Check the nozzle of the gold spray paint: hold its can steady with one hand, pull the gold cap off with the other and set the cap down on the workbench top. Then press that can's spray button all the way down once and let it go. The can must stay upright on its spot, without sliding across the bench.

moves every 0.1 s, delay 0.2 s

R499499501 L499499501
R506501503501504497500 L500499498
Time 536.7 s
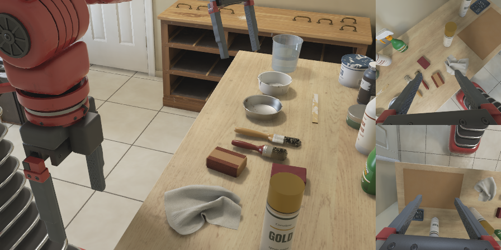C533 R464590339500600500535500594080e418527356 L529586454522590463417497445080e476548499

R517505505503509493500 L501499494499500499500
R535512512508520486500 L502500484498499498500
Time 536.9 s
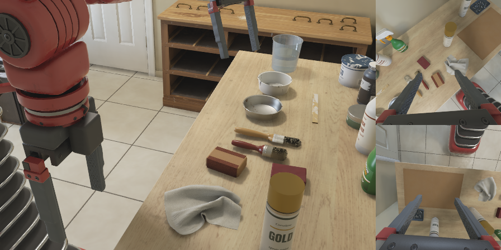C533 R465590339501600500536499593080e418528356 L529586454522590463417497445080e476548499

R553518519515533481500 L504500473496498497500
R562522528522543479500 L504501462494497495500e495513472
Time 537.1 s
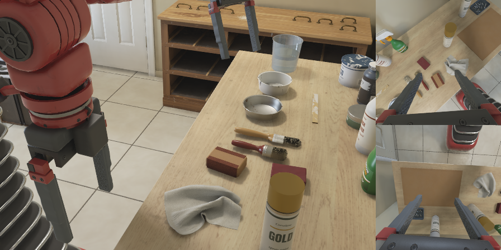C533 R470591340507600503543494590080e419530355 L530586452523589462417498444080e476548498

R562523534528548481500 L505502456493496493500e489521460
R557522541533549485500 L505502452492495492500e485526452
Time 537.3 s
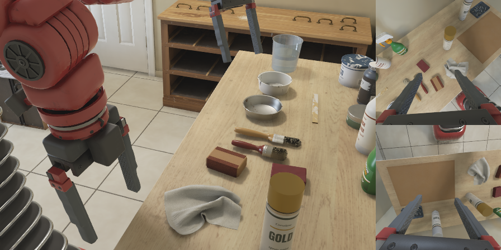C533 R480595344520597511561479576080e420536354 L531586446525588460418498443080e476550494

R552520544537549488500e502548506 L504503451492495492500e485527450
R551516544539548491500 L505502451492496492500e486526452
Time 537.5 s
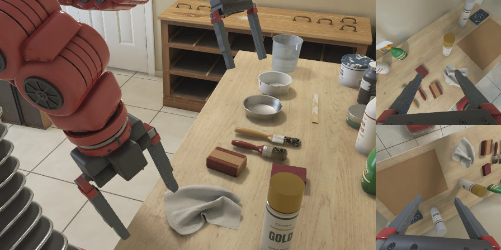C533 R490599350534592520576461551080e421544354 L532587438530585456419498441080e473554487

R549515542541547493500 L505504452492496492500e488526455
R549513539542545494500 L505503451492496492500e488523460
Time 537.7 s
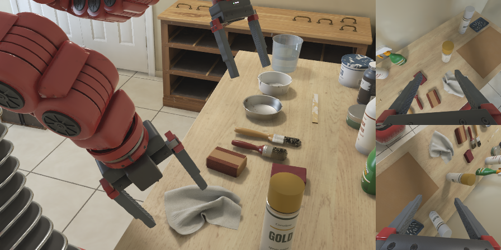C533 R499603357546584528584448518080e421552356 L533587429535581453421499439080e471558478

R548512537544544495500 L506504452492496492500e490523464
R546511534545543495500 L506502453492496492500e490520469
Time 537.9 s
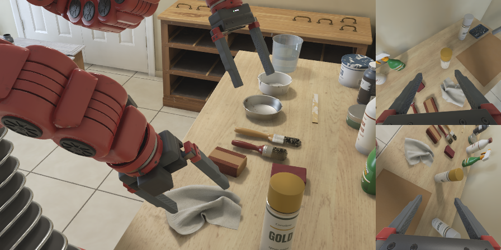C533 R508605364557575534582445484080e422559358 L533588421539578450422499438080e469562471

R543510531546542496500 L505501454492496492500
R537509528543537496500 L504500460493496493500
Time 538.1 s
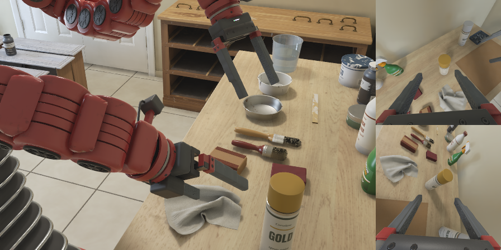C533 R516608369567564536572452451080e422566361 L535589413543574448423500436080e467565466

R529506522537530497500e501539529 L503500470494497494500
R523504519531524497500e504541534 L502500478495498496500
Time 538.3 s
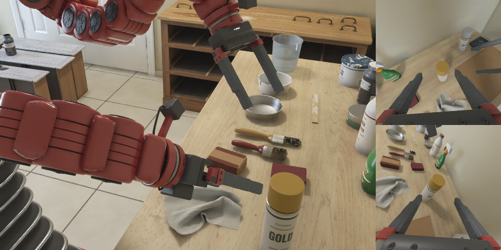C533 R523610374577553535557467425080e422572365 L535589405547570446425500434080e465567462

R517503515525520498500e507541540 L502500484496499497500
R514502512520516498500e508534537 L501500488497499498500
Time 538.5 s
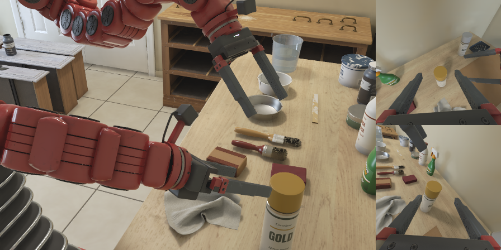C533 R527611377583545533545482412080e422579370 L536589401550567445426500433080e464569460

R508502509514511499500e507525530 L501499493498499498500
R503501505508506499500
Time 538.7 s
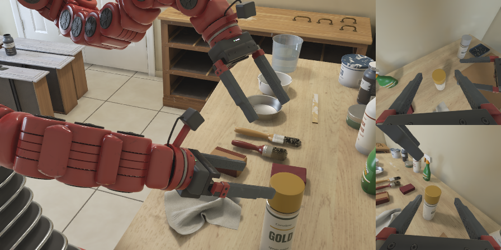C533 R530611379586540530536494407080e424585377 L536590398550566444426500433080e464569459

R500500503
hold
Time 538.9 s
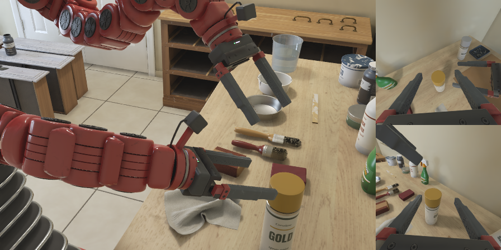C533 R531612380588538529531499405080e425588381 L536590397551564444426500432080e463570458

L498499500
hold
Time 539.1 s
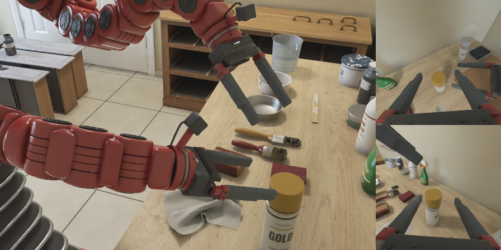C533 R531612380588537528531500405080e425589382 L536590397552564443426500432080e463570458

hold
hold
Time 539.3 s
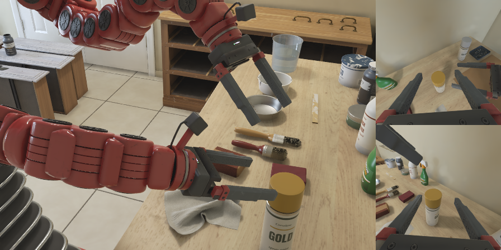C533 R531612380588537528531500405080e425589382 L536590397552564443426500432080e463570458

R498498502 L499498502
R497497503 L498497502
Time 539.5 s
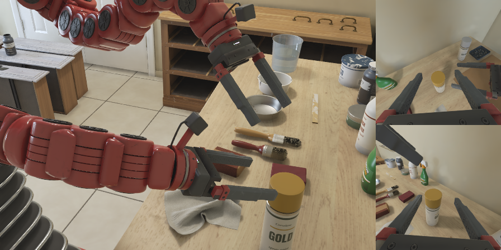C533 R531612380588537528531500405080e425589382 L536590397552564443426500432080e463570458

hold
hold
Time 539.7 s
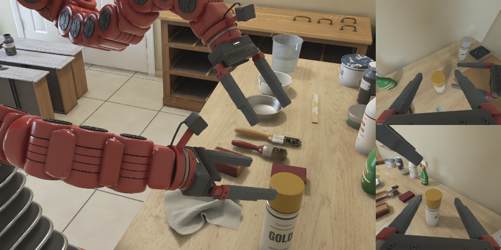C533 R531612380588537528531500405080e425589382 L536590397552564443426500432080e463570458

hold
hold
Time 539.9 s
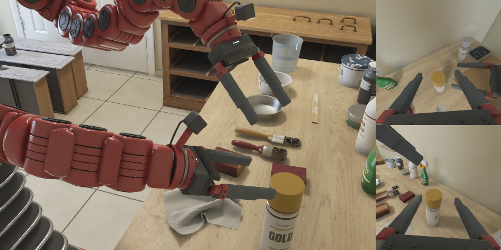C533 R531612381588537528531500405080e424589382 L536590397552564443426500432080e463570458

R499499501 L499499501
R499503501e501504499 L499503501e502504502
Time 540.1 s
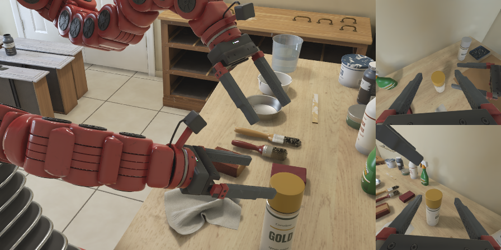C533 R531612381588537528531500405080e424589382 L536590397552564443426500432080e463570458

R499510501e501511499 L499510501e502511502
R498519502e501519499 L499519501e502519501
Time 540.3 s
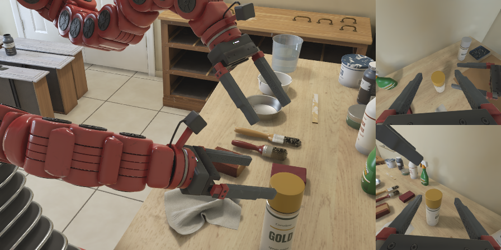C533 R531612380588537528531500405080e425589382 L536590397552564443426500432080e463570458

R499525502e500524499 L499526501e501525501
R499526501e500525499 L499526501e501526501
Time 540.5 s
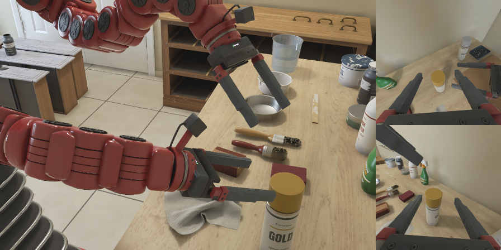C533 R531615381588537528531500405080e425592382 L536593397552564443426500432080e463573458

R499523501e500523498 L499523501e502524501
R498522501e500523498 L499521501e502523501
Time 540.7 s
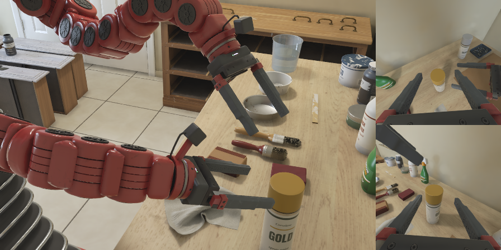C533 R531620381588537528531500405080e425596383 L536598397552564443426500432080e462577458

R498521501e500522498 L498520501e503522502
R498522501e500524498 L499522501e503523502
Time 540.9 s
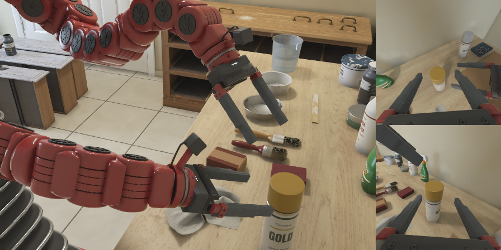C533 R531624381588537528531500405080e425600382 L536602397552564443426500432080e462581458

R499523501e501524498 L499523501e503524502
R499524501e501525499 L499524501e503525501
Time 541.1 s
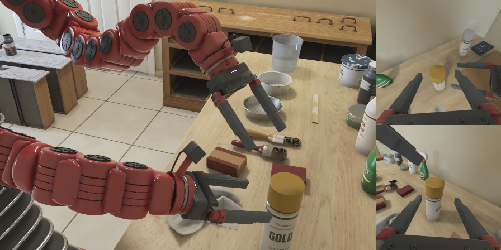C533 R531628381588537528531500405080e424604382 L536606397552564443426500432080e462585458

R499522501e501523499 L499522501e502524501
R498520501e500522499 L499520501e502522501
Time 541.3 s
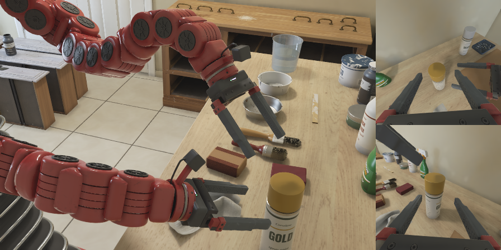C533 R531632381588537528531500405080e425608382 L536610397552564443426500432080e462589458

R498520501e500521498 L499520501e503522501
R498520501e500521498 L499520501e503521502
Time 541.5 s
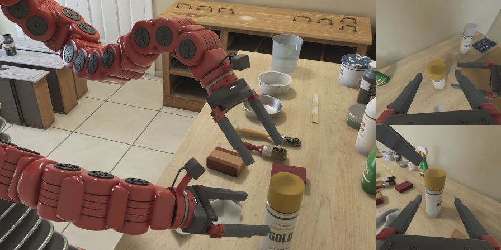C533 R531636381588537528531500405080e425612383 L536614397552564443426500432080e462593458

R499520502e501521498 L499520501e503522502
R499517501e501520498 L499517501e504519502
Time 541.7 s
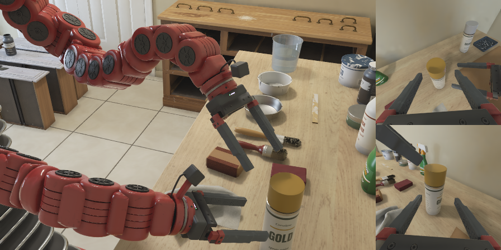C533 R531639381588537528531500405080e424616382 L536617397552564443426500432080e462597458

R499511501e501515498 L499511501e504514502
R499504501e501508497
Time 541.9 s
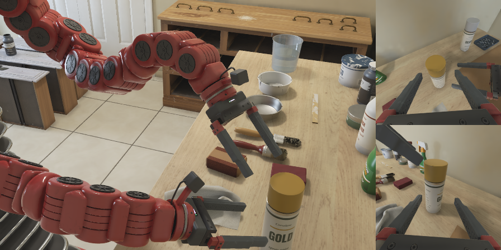C533 R531643381588537528531500405080e425619382 L536621397552564443426500432080e463601458

hold
hold
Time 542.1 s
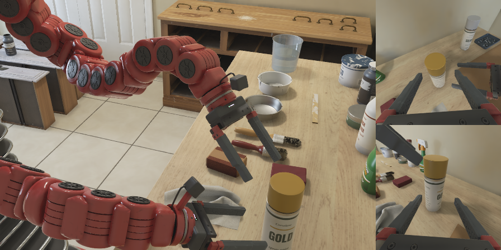C533 R531644380588537528530500405080e425621382 L536622397552564444426500432080e463602458

hold
R507504508501500498500 L505504497
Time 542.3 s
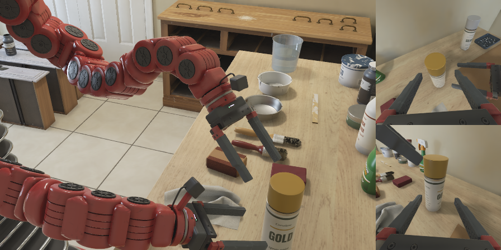C533 R531644381588537528531500405080e425621382 L536622397552564443426500432080e463602458

R515510514501500496500e511514504 L511509493
R525517521502500493500 L519515487
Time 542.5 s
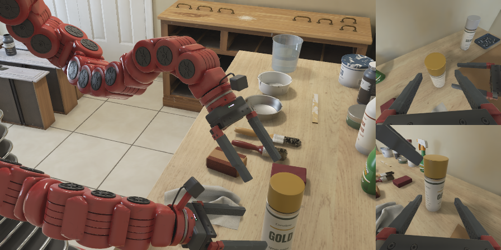C533 R531644381589537528531500405080e425621382 L536622397552564443426500432080e463602458

R531520523502501492500 L523519483
R533521521503501492500 L525517480
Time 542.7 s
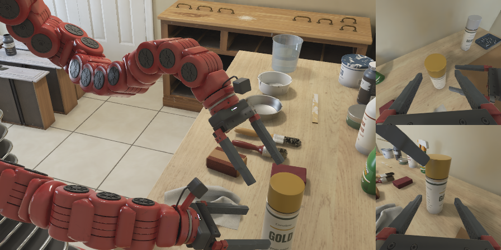C533 R535647384590534529531500405080e427625383 L539625395552565444426500432080e466602459

R533518516502501492500 L522515481e524487497
R527514512 L516510485e519489494
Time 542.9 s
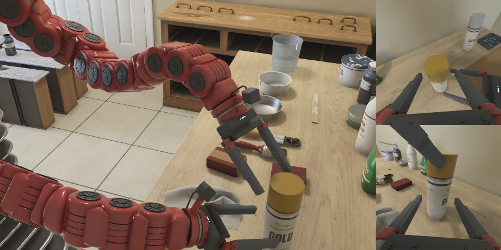C533 R541651388591529530531500405080e431628383 L544628391552565444426500433080e471600460

R521507507 L510506490e512494493
R511502504 L505502494e507495496
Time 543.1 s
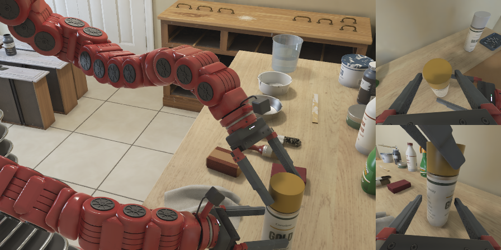C533 R546654390592525530531500405080e435631384 L547631388551565444426500433080e475598459

hold
R500498500500501500500
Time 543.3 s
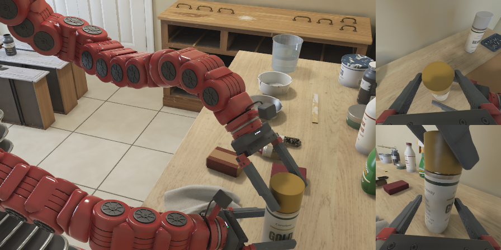C533 R549655391592524530531500405080e438630384 L548632387552564443426500433080e476597458

hold
L499498501
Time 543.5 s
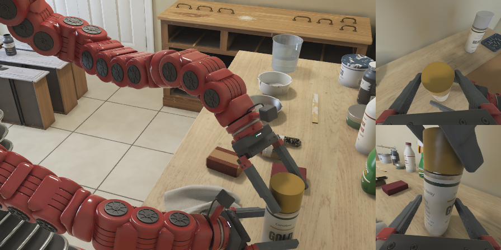C533 R550655391592524530531500405080e438630384 L548632386552564443426500432080e476597458

R499499501
hold
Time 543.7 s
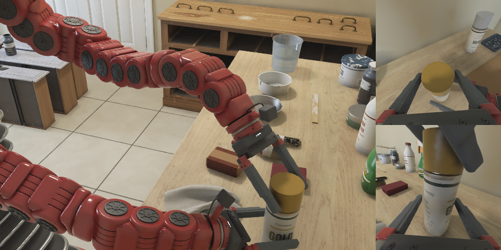C533 R550655391592524530530500405080e438630384 L549632387552564443426500432080e476597458

hold
R498498501
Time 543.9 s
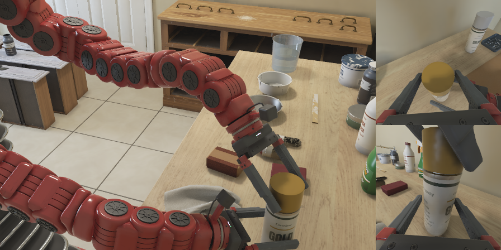C533 R550655391592524529530500405080e438630384 L549632387552564443426500432080e476597458

R498498501500500500460 L499499501500500500481
R498498501500500500460
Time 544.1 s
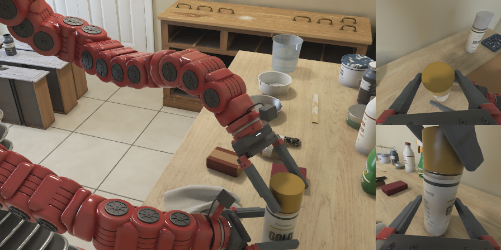C533 R550655391592524529530500405080e438630384 L549632387552564443426500432080e476597458

R498498501500500500460
hold
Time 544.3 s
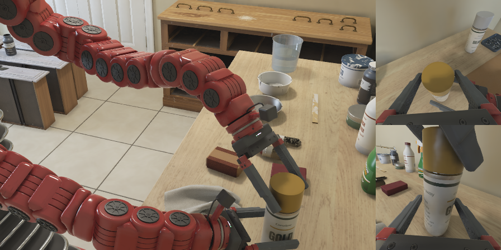C533 R550655391592524529530500405080e438630384 L549632387552564443426500432073e476597458

R498498501500500500460
R498498502500500499490
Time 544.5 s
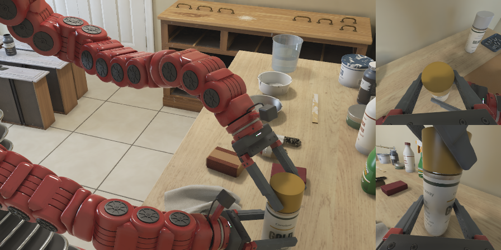C533 R550655391592524529530500405066e438630384 L549632387552564444426500432066e476597458

R498498502500500499490
R498498502500500500490 L499498500500500500490
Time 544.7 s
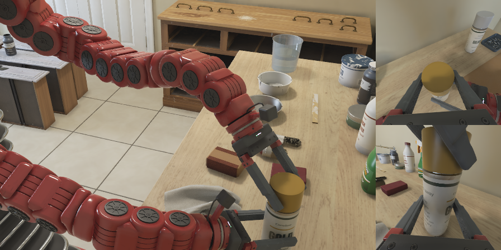C533 R550655391592524529530500405066e438630384 L548632387552564443426500432066e476597458

R498498502500500500500
hold
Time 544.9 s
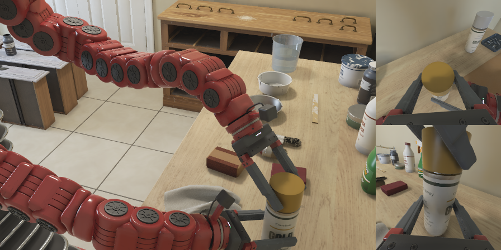C533 R550655391593524529530500405066e438631384 L548632387552564443426500432066e476597458

R498499502 L499497500
R498500502 L499493500
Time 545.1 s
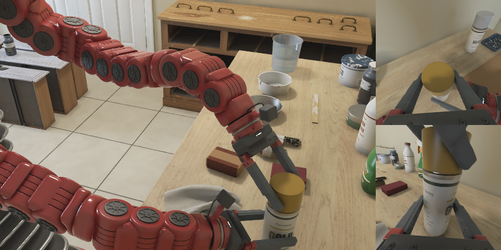C533 R550655391592524529530500405066e438630384 L549632387551565444426500433066e476597458

L499486500
L499476500
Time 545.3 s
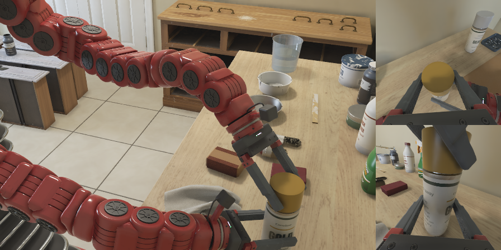C533 R550655391592524529530500405066e438630384 L549632387551565444426500432066e476597458

R498501501 L499472501e503485496
L499470501e503485495
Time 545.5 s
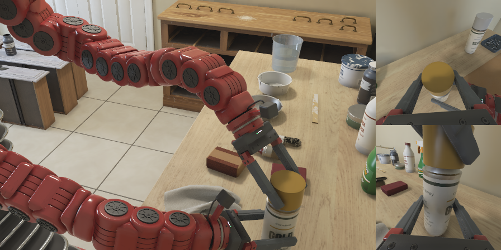C533 R550655391593524529530500405066e438631384 L548628386552564443426500432066e476595458

L499475501
L499484500
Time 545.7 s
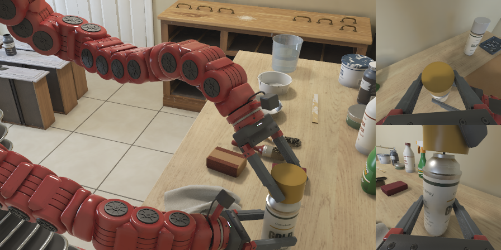C533 R550655391593524529530500405066e438631384 L549623387552564443426500432066e476593457

hold
hold
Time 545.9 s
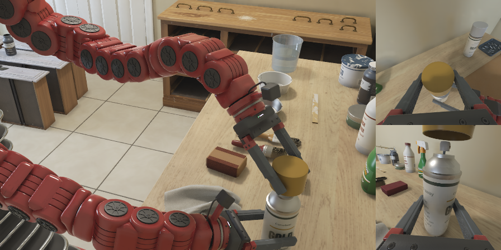C533 R550655391593524529530500405066e438631384 L548620387552564444426500432066e477591456

L499499501
hold
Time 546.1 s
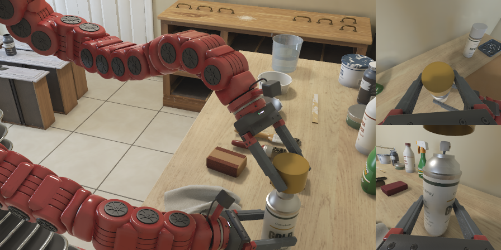C533 R550655391593524529530500405066e438631384 L549619386552564444426500432066e477590456

hold
hold
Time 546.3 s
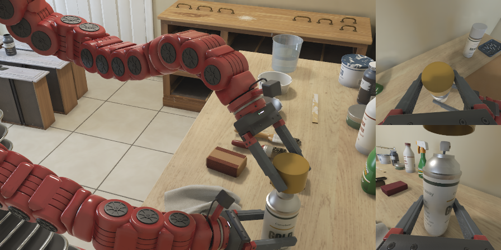C533 R550655391593524529530500405066e438631384 L548619387552565444426500432066e477590456

L500499501
hold
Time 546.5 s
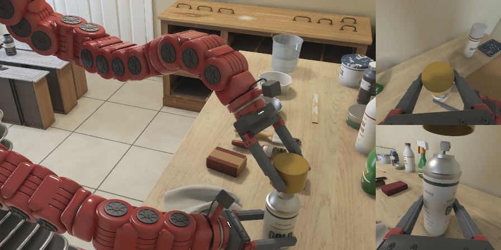C533 R550655391593524529530500405066e438631384 L548619387552564444426500432066e477590456

hold
L505500511
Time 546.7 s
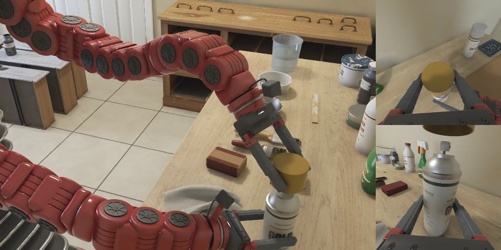C533 R550655391593524529530500405066e438631384 L549619387552564444426500432066e477590456

L510501522
L519504539
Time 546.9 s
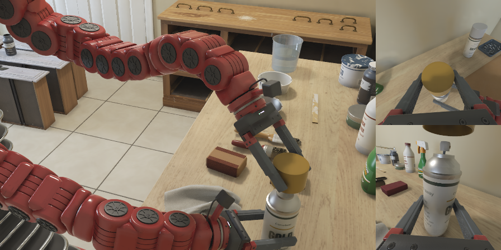C533 R550655391593524529530500405066e438631384 L549620387552564444426500432066e477590457

L524507549
L527516555
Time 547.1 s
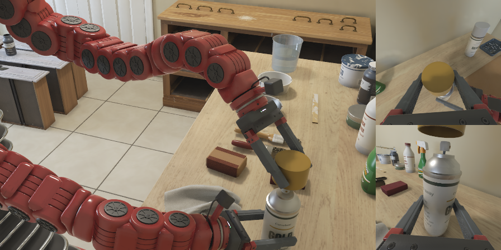C533 R550655391593524529530500405066e438631384 L552620392552564444426500432066e479592460

L526528553
L520543541
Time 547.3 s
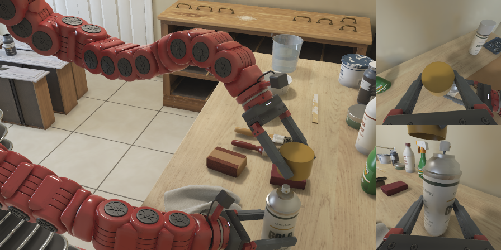C533 R550655391593524529530500405066e438631384 L557622401552564444426500432066e481594466

L513554528
L507562515
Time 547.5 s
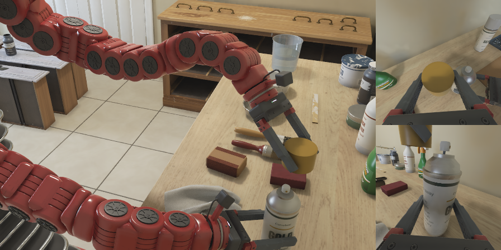C533 R550655391593524529530500405066e438631384 L561628409551564443426500433066e484598472

L502565508
L500565502e497528504
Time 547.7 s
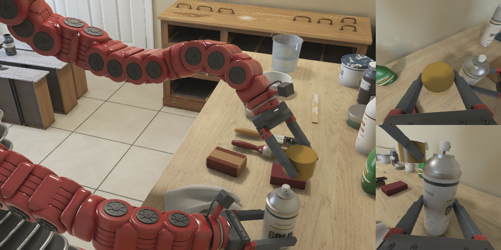C533 R550655391593524529530500405066e438631384 L562639413551565443426500433066e484604474

L498565501e500520504
L498559500500500499500e504513502
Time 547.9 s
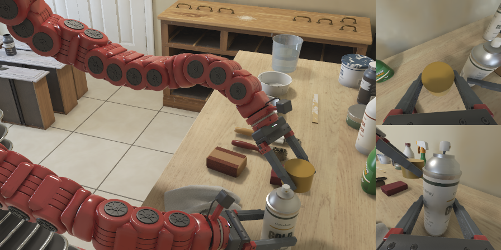C533 R550655391593524529530500405066e438631384 L563650413551565443426500433066e483610475

L498551500e506508498
L499537501
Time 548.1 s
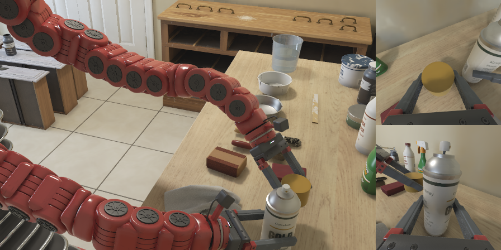C533 R550655391593524529530500405066e438631384 L563661413551564443426500433066e483612476

L499522501
L499509502
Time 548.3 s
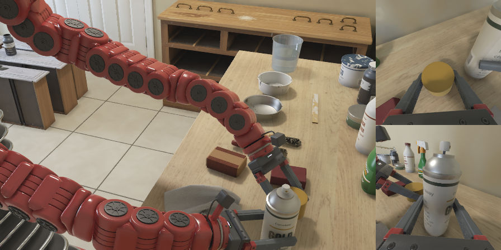C533 R550655391593524529530500405066e438631384 L563669413551564443426500433066e484614475

L499502501
hold
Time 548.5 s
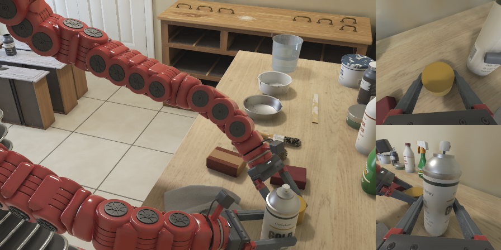C533 R550655391593524529530500405066e438631385 L563671413552564443426500433066e484614475

hold
hold
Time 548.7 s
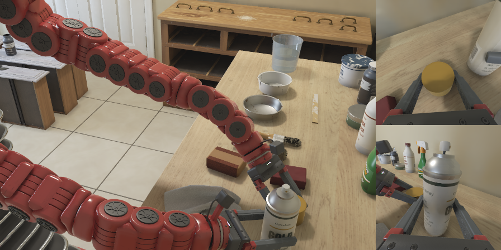C533 R550655391593524529530500405066e438631385 L563671413552564443426500433066e485614475

L497501501500500500514
hold
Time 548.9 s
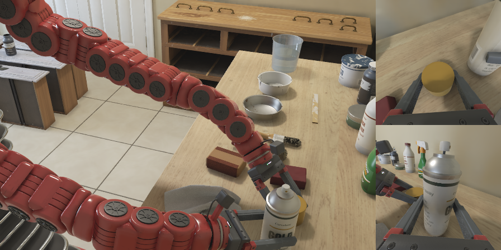C533 R550655391593524529530500405066e438631385 L563671413552564443426500432066e485614475

hold
L498499500
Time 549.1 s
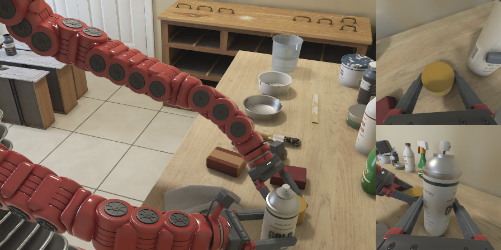C533 R550655391593524529530500405066e438631384 L563671413552564443426500432073e485614475

L498496500
L498485500
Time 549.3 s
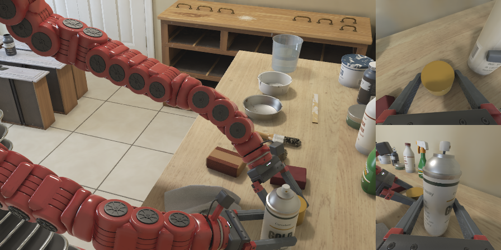C533 R550655391593524529530500405066e438631384 L563672413552564443426500432080e484614475

L498472500
L498456501
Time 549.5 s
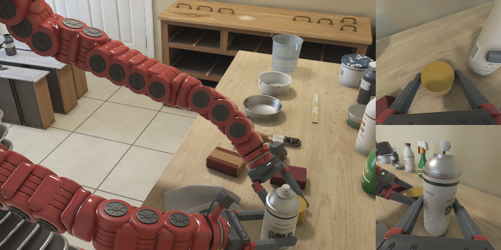C533 R550655391593524529530500405066e438631385 L563671413552564443426500432080e485614475

L498445501e500476507
L499438502
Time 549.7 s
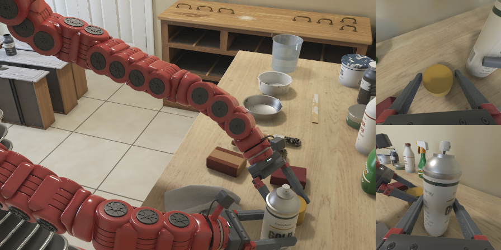C533 R550655391593523529530500405066e438631385 L563665413552564444426500432080e485611476

L498437501500500500460
L498437500500500500460
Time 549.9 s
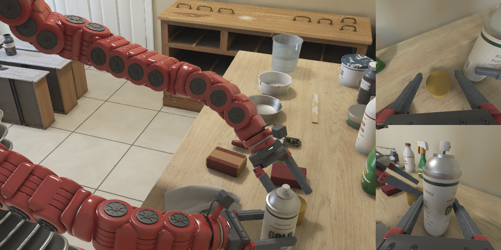C533 R550655391593523529530500405066e438631385 L563655413552564444426500432080e484607477

L496437497500501500460
L491439492500501500460
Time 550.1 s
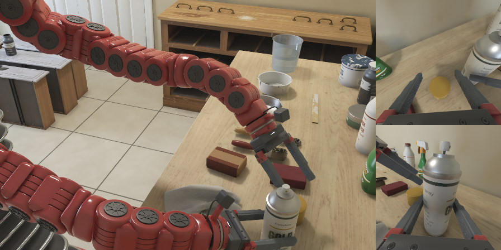C533 R550655391593523529530500405066e438631385 L563644413552564444427500432078e484603477

L481446485500501501460
L472456476500500500460
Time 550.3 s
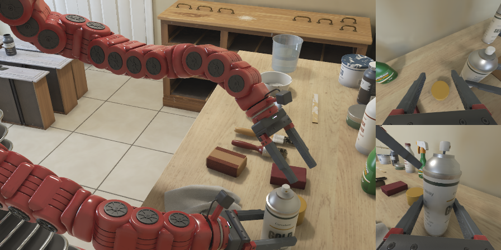C533 R550655391593523529530500405066e438631385 L562634413552564444426500432049e484598477

L464467470500500500466e480492475
L459480465
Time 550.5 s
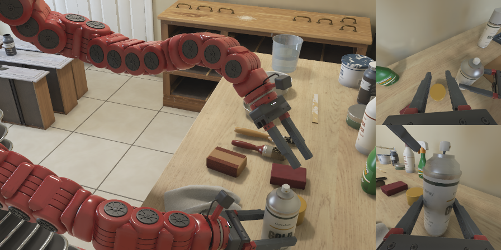C533 R550655391593523529530500405066e438631385 L558625409552564444426500433020e482595474

L457490464
L464495470
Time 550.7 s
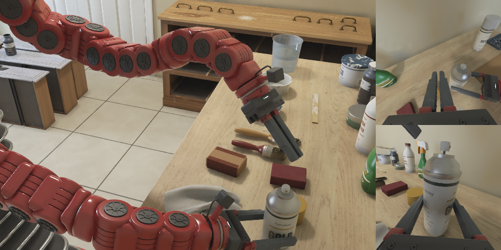C533 R550655391593523529530500405066e438631385 L551621404552564444426500432000e477595469

L473499478
L484499488
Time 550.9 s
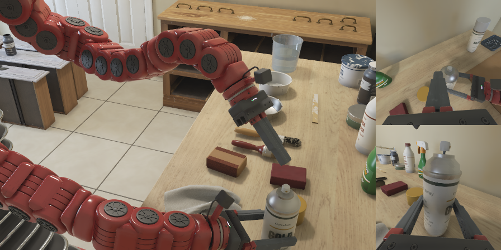C533 R550655391593523529530500405066e438631385 L544620398552564444426500433000e472597464

hold
hold
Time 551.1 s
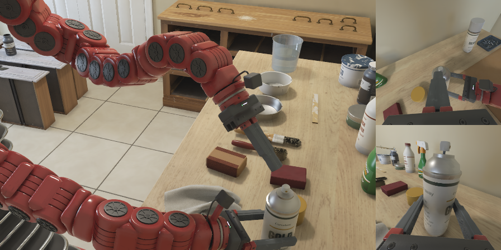C533 R550655391593524529530500405066e438631385 L541620395552564444426500432000e469598461

hold
hold
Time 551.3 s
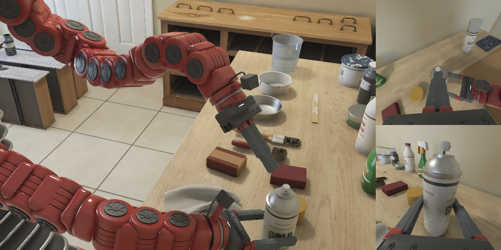C533 R550655391593524529530500405066e438631385 L541620395552564444426500432000e469598460

hold
L508500492
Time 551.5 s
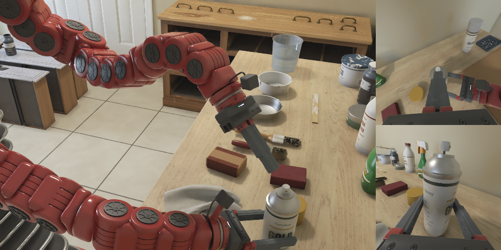C533 R550655391593524529530500405066e438631385 L541620395552564444426500432000e469598460

L515501485e520487497
L518504483e521487495
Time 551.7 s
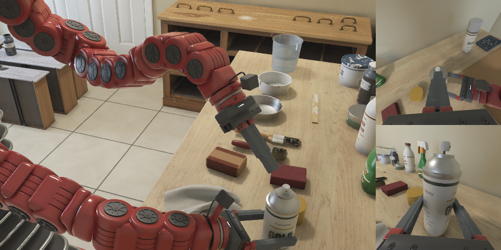C533 R550655391593524529530500405066e438631385 L541621394552564444426500433000e469597460

L514506486e515493493
L508507492e508500495
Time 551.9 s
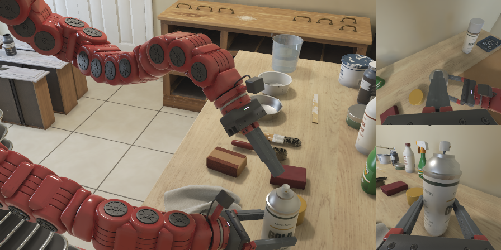C533 R550655391593524529530500405066e438631385 L544622391551565444426500433000e473595459

L503511497
L501515501
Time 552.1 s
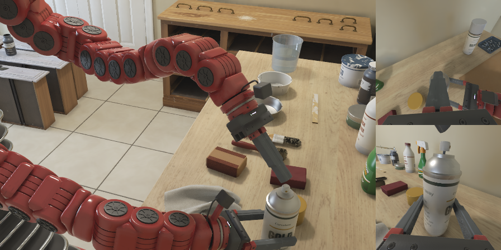C533 R550655391593524529530500405066e438631385 L546622389552565444426500433000e475594458

L499516501
L499515501
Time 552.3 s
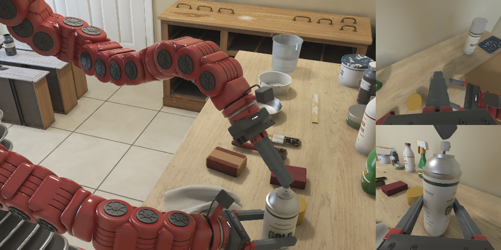C533 R550655391593524529530500405066e438631385 L547624389552564443426500432000e475596458

hold
hold
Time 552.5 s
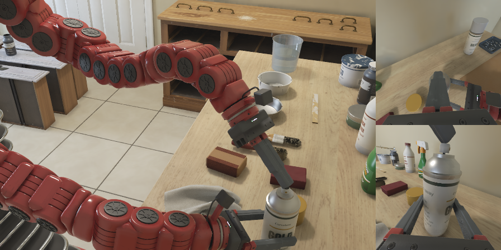C533 R550655391593524529530500405066e439631385 L546625389553563443426500432000e474598458

L500504500
R499500501 L499496500
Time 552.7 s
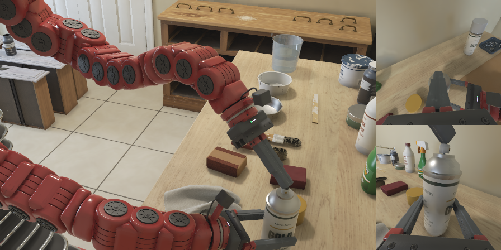C533 R550655391593524529530500405066e439631384 L546625389553562442426500432000e474598458

R499499501 L498488501
R499498501500500500515 L497484503
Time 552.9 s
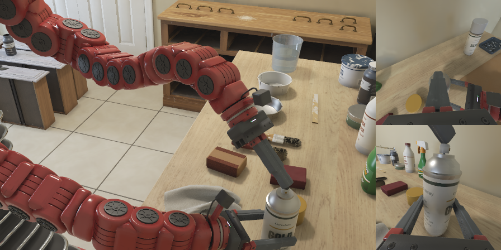C533 R550655391593524529530500405066e439631385 L546625389553563443426500432000e474597458

L497484503
L497489502
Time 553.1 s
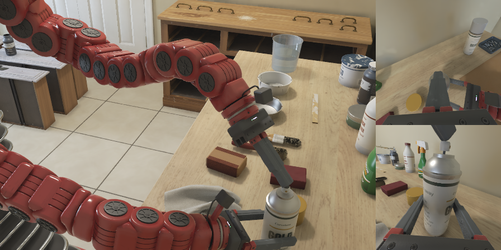C533 R550655391593524529530500405066e438631385 L546623389552564443426500432000e474595458

hold
R497498500 L498497501500500500540
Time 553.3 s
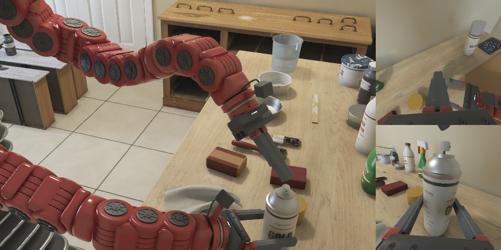C533 R550655391593524529530500405080e438631385 L546621390552564444426500432000e474594458

R490496498499500501500e494497497 L496495504500500500540
R481492496499499502500e486498497 L492491508500500500540
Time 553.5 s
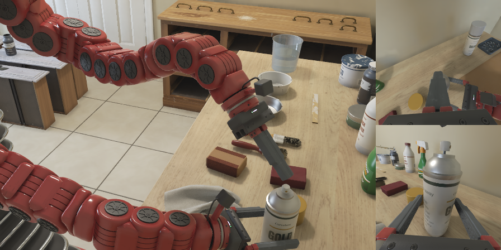C533 R550655391593524529530500405080e438631385 L546620389552564444426500432000e474594458

R469486494498499504500e477500505 L485484515500500500540
R459483490498499506500e475503513 L479478521500500500540
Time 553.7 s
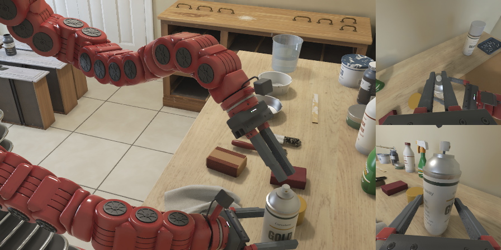C533 R548655390592525529530500405080e436631384 L545619390552564444426500432030e473594458

R453483486497500508500e477501521 L476474526500500500536
R451484484498500509500 L475475527
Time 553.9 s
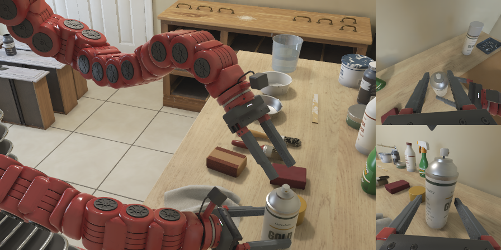C533 R542652389592528529531499405080e432631387 L542616393552564444426500432058e471596458

R457488485498500508500 L480478523
R465491488 L485484517
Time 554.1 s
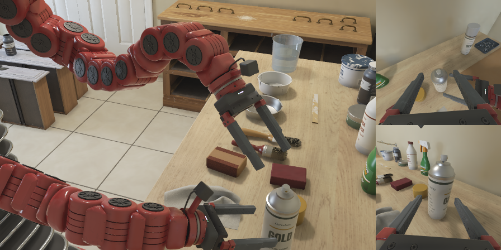C533 R534649386590533528530499405080e428632392 L538612398552564443426500433080e468596458

R478495494 L490491509
R488497498500499502500 L495496504
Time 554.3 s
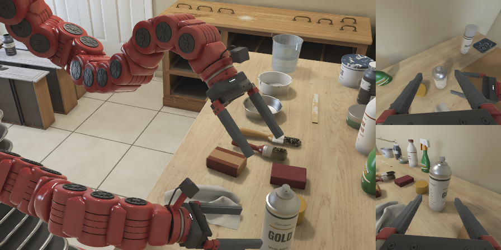C533 R527647384589536527530500404080e427631395 L535609402552564443426500433080e466596458

R496498502500499501500
hold
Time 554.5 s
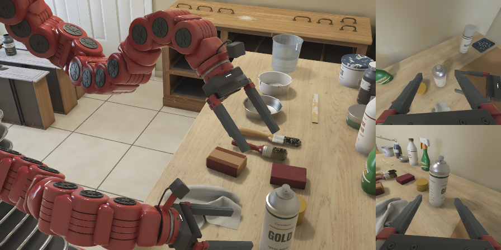C533 R524647382589537528530500405080e426632395 L534608402552564443426500433080e465596458

L499498501
hold
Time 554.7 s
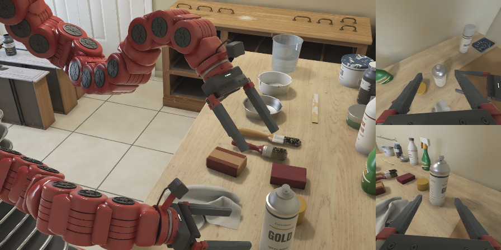C533 R524647383588537528530500405080e426631395 L534608402552564444426500433080e465596458

hold
hold
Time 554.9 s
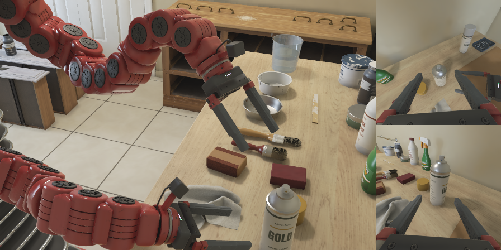C533 R524647383588537528530500405080e426631395 L534608402552564444426500433080e465596458

hold
hold
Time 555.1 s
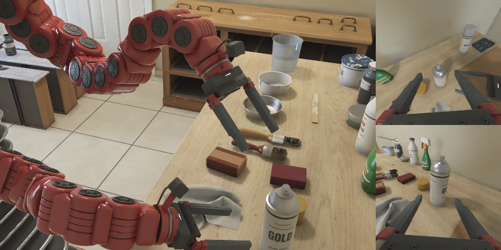C533 R524647383588537528530500405080e426631395 L534608402552564444426500433080e465596458

hold
hold
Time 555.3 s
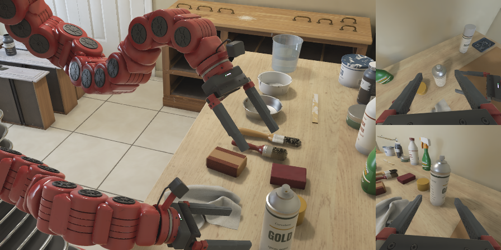C533 R524647383588537528530500405080e426631395 L534608402552564444426500433080e465596458

hold
hold
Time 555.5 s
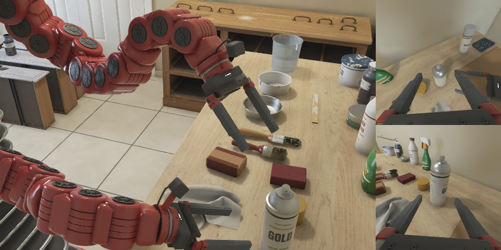C533 R524647383588537528530500405080e426631395 L534608402552564444426500433080e465596458

hold
hold
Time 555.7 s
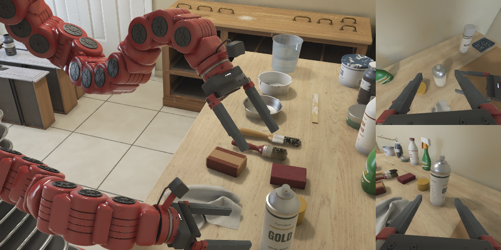C533 R524647383588537528530500405080e426631395 L534608402552564444426500433080e465596458

hold
hold
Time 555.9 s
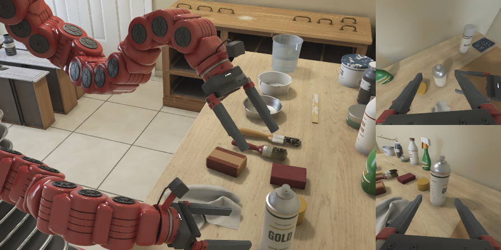C533 R524647383588537528530500405080e426631395 L534608402552564444426500433080e465596458

hold
hold
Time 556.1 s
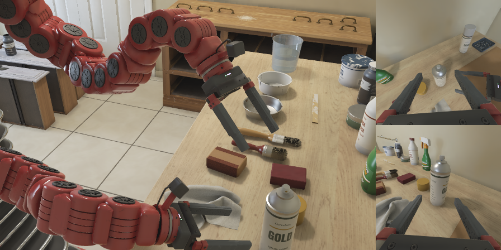C533 R524647383588537528530500405080e426631395 L534608402552564444426500433080e465596458

hold
hold
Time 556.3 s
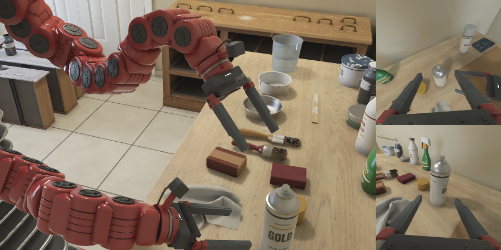C533 R524647383588537528530500405080e426631395 L534608402552564444426500433080e465596458

hold
hold
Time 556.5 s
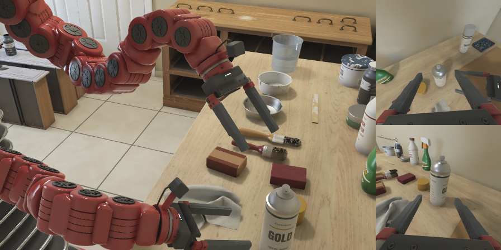C533 R524647383588537528530500405080e426631395 L534608402552564444426500433080e465596458

done
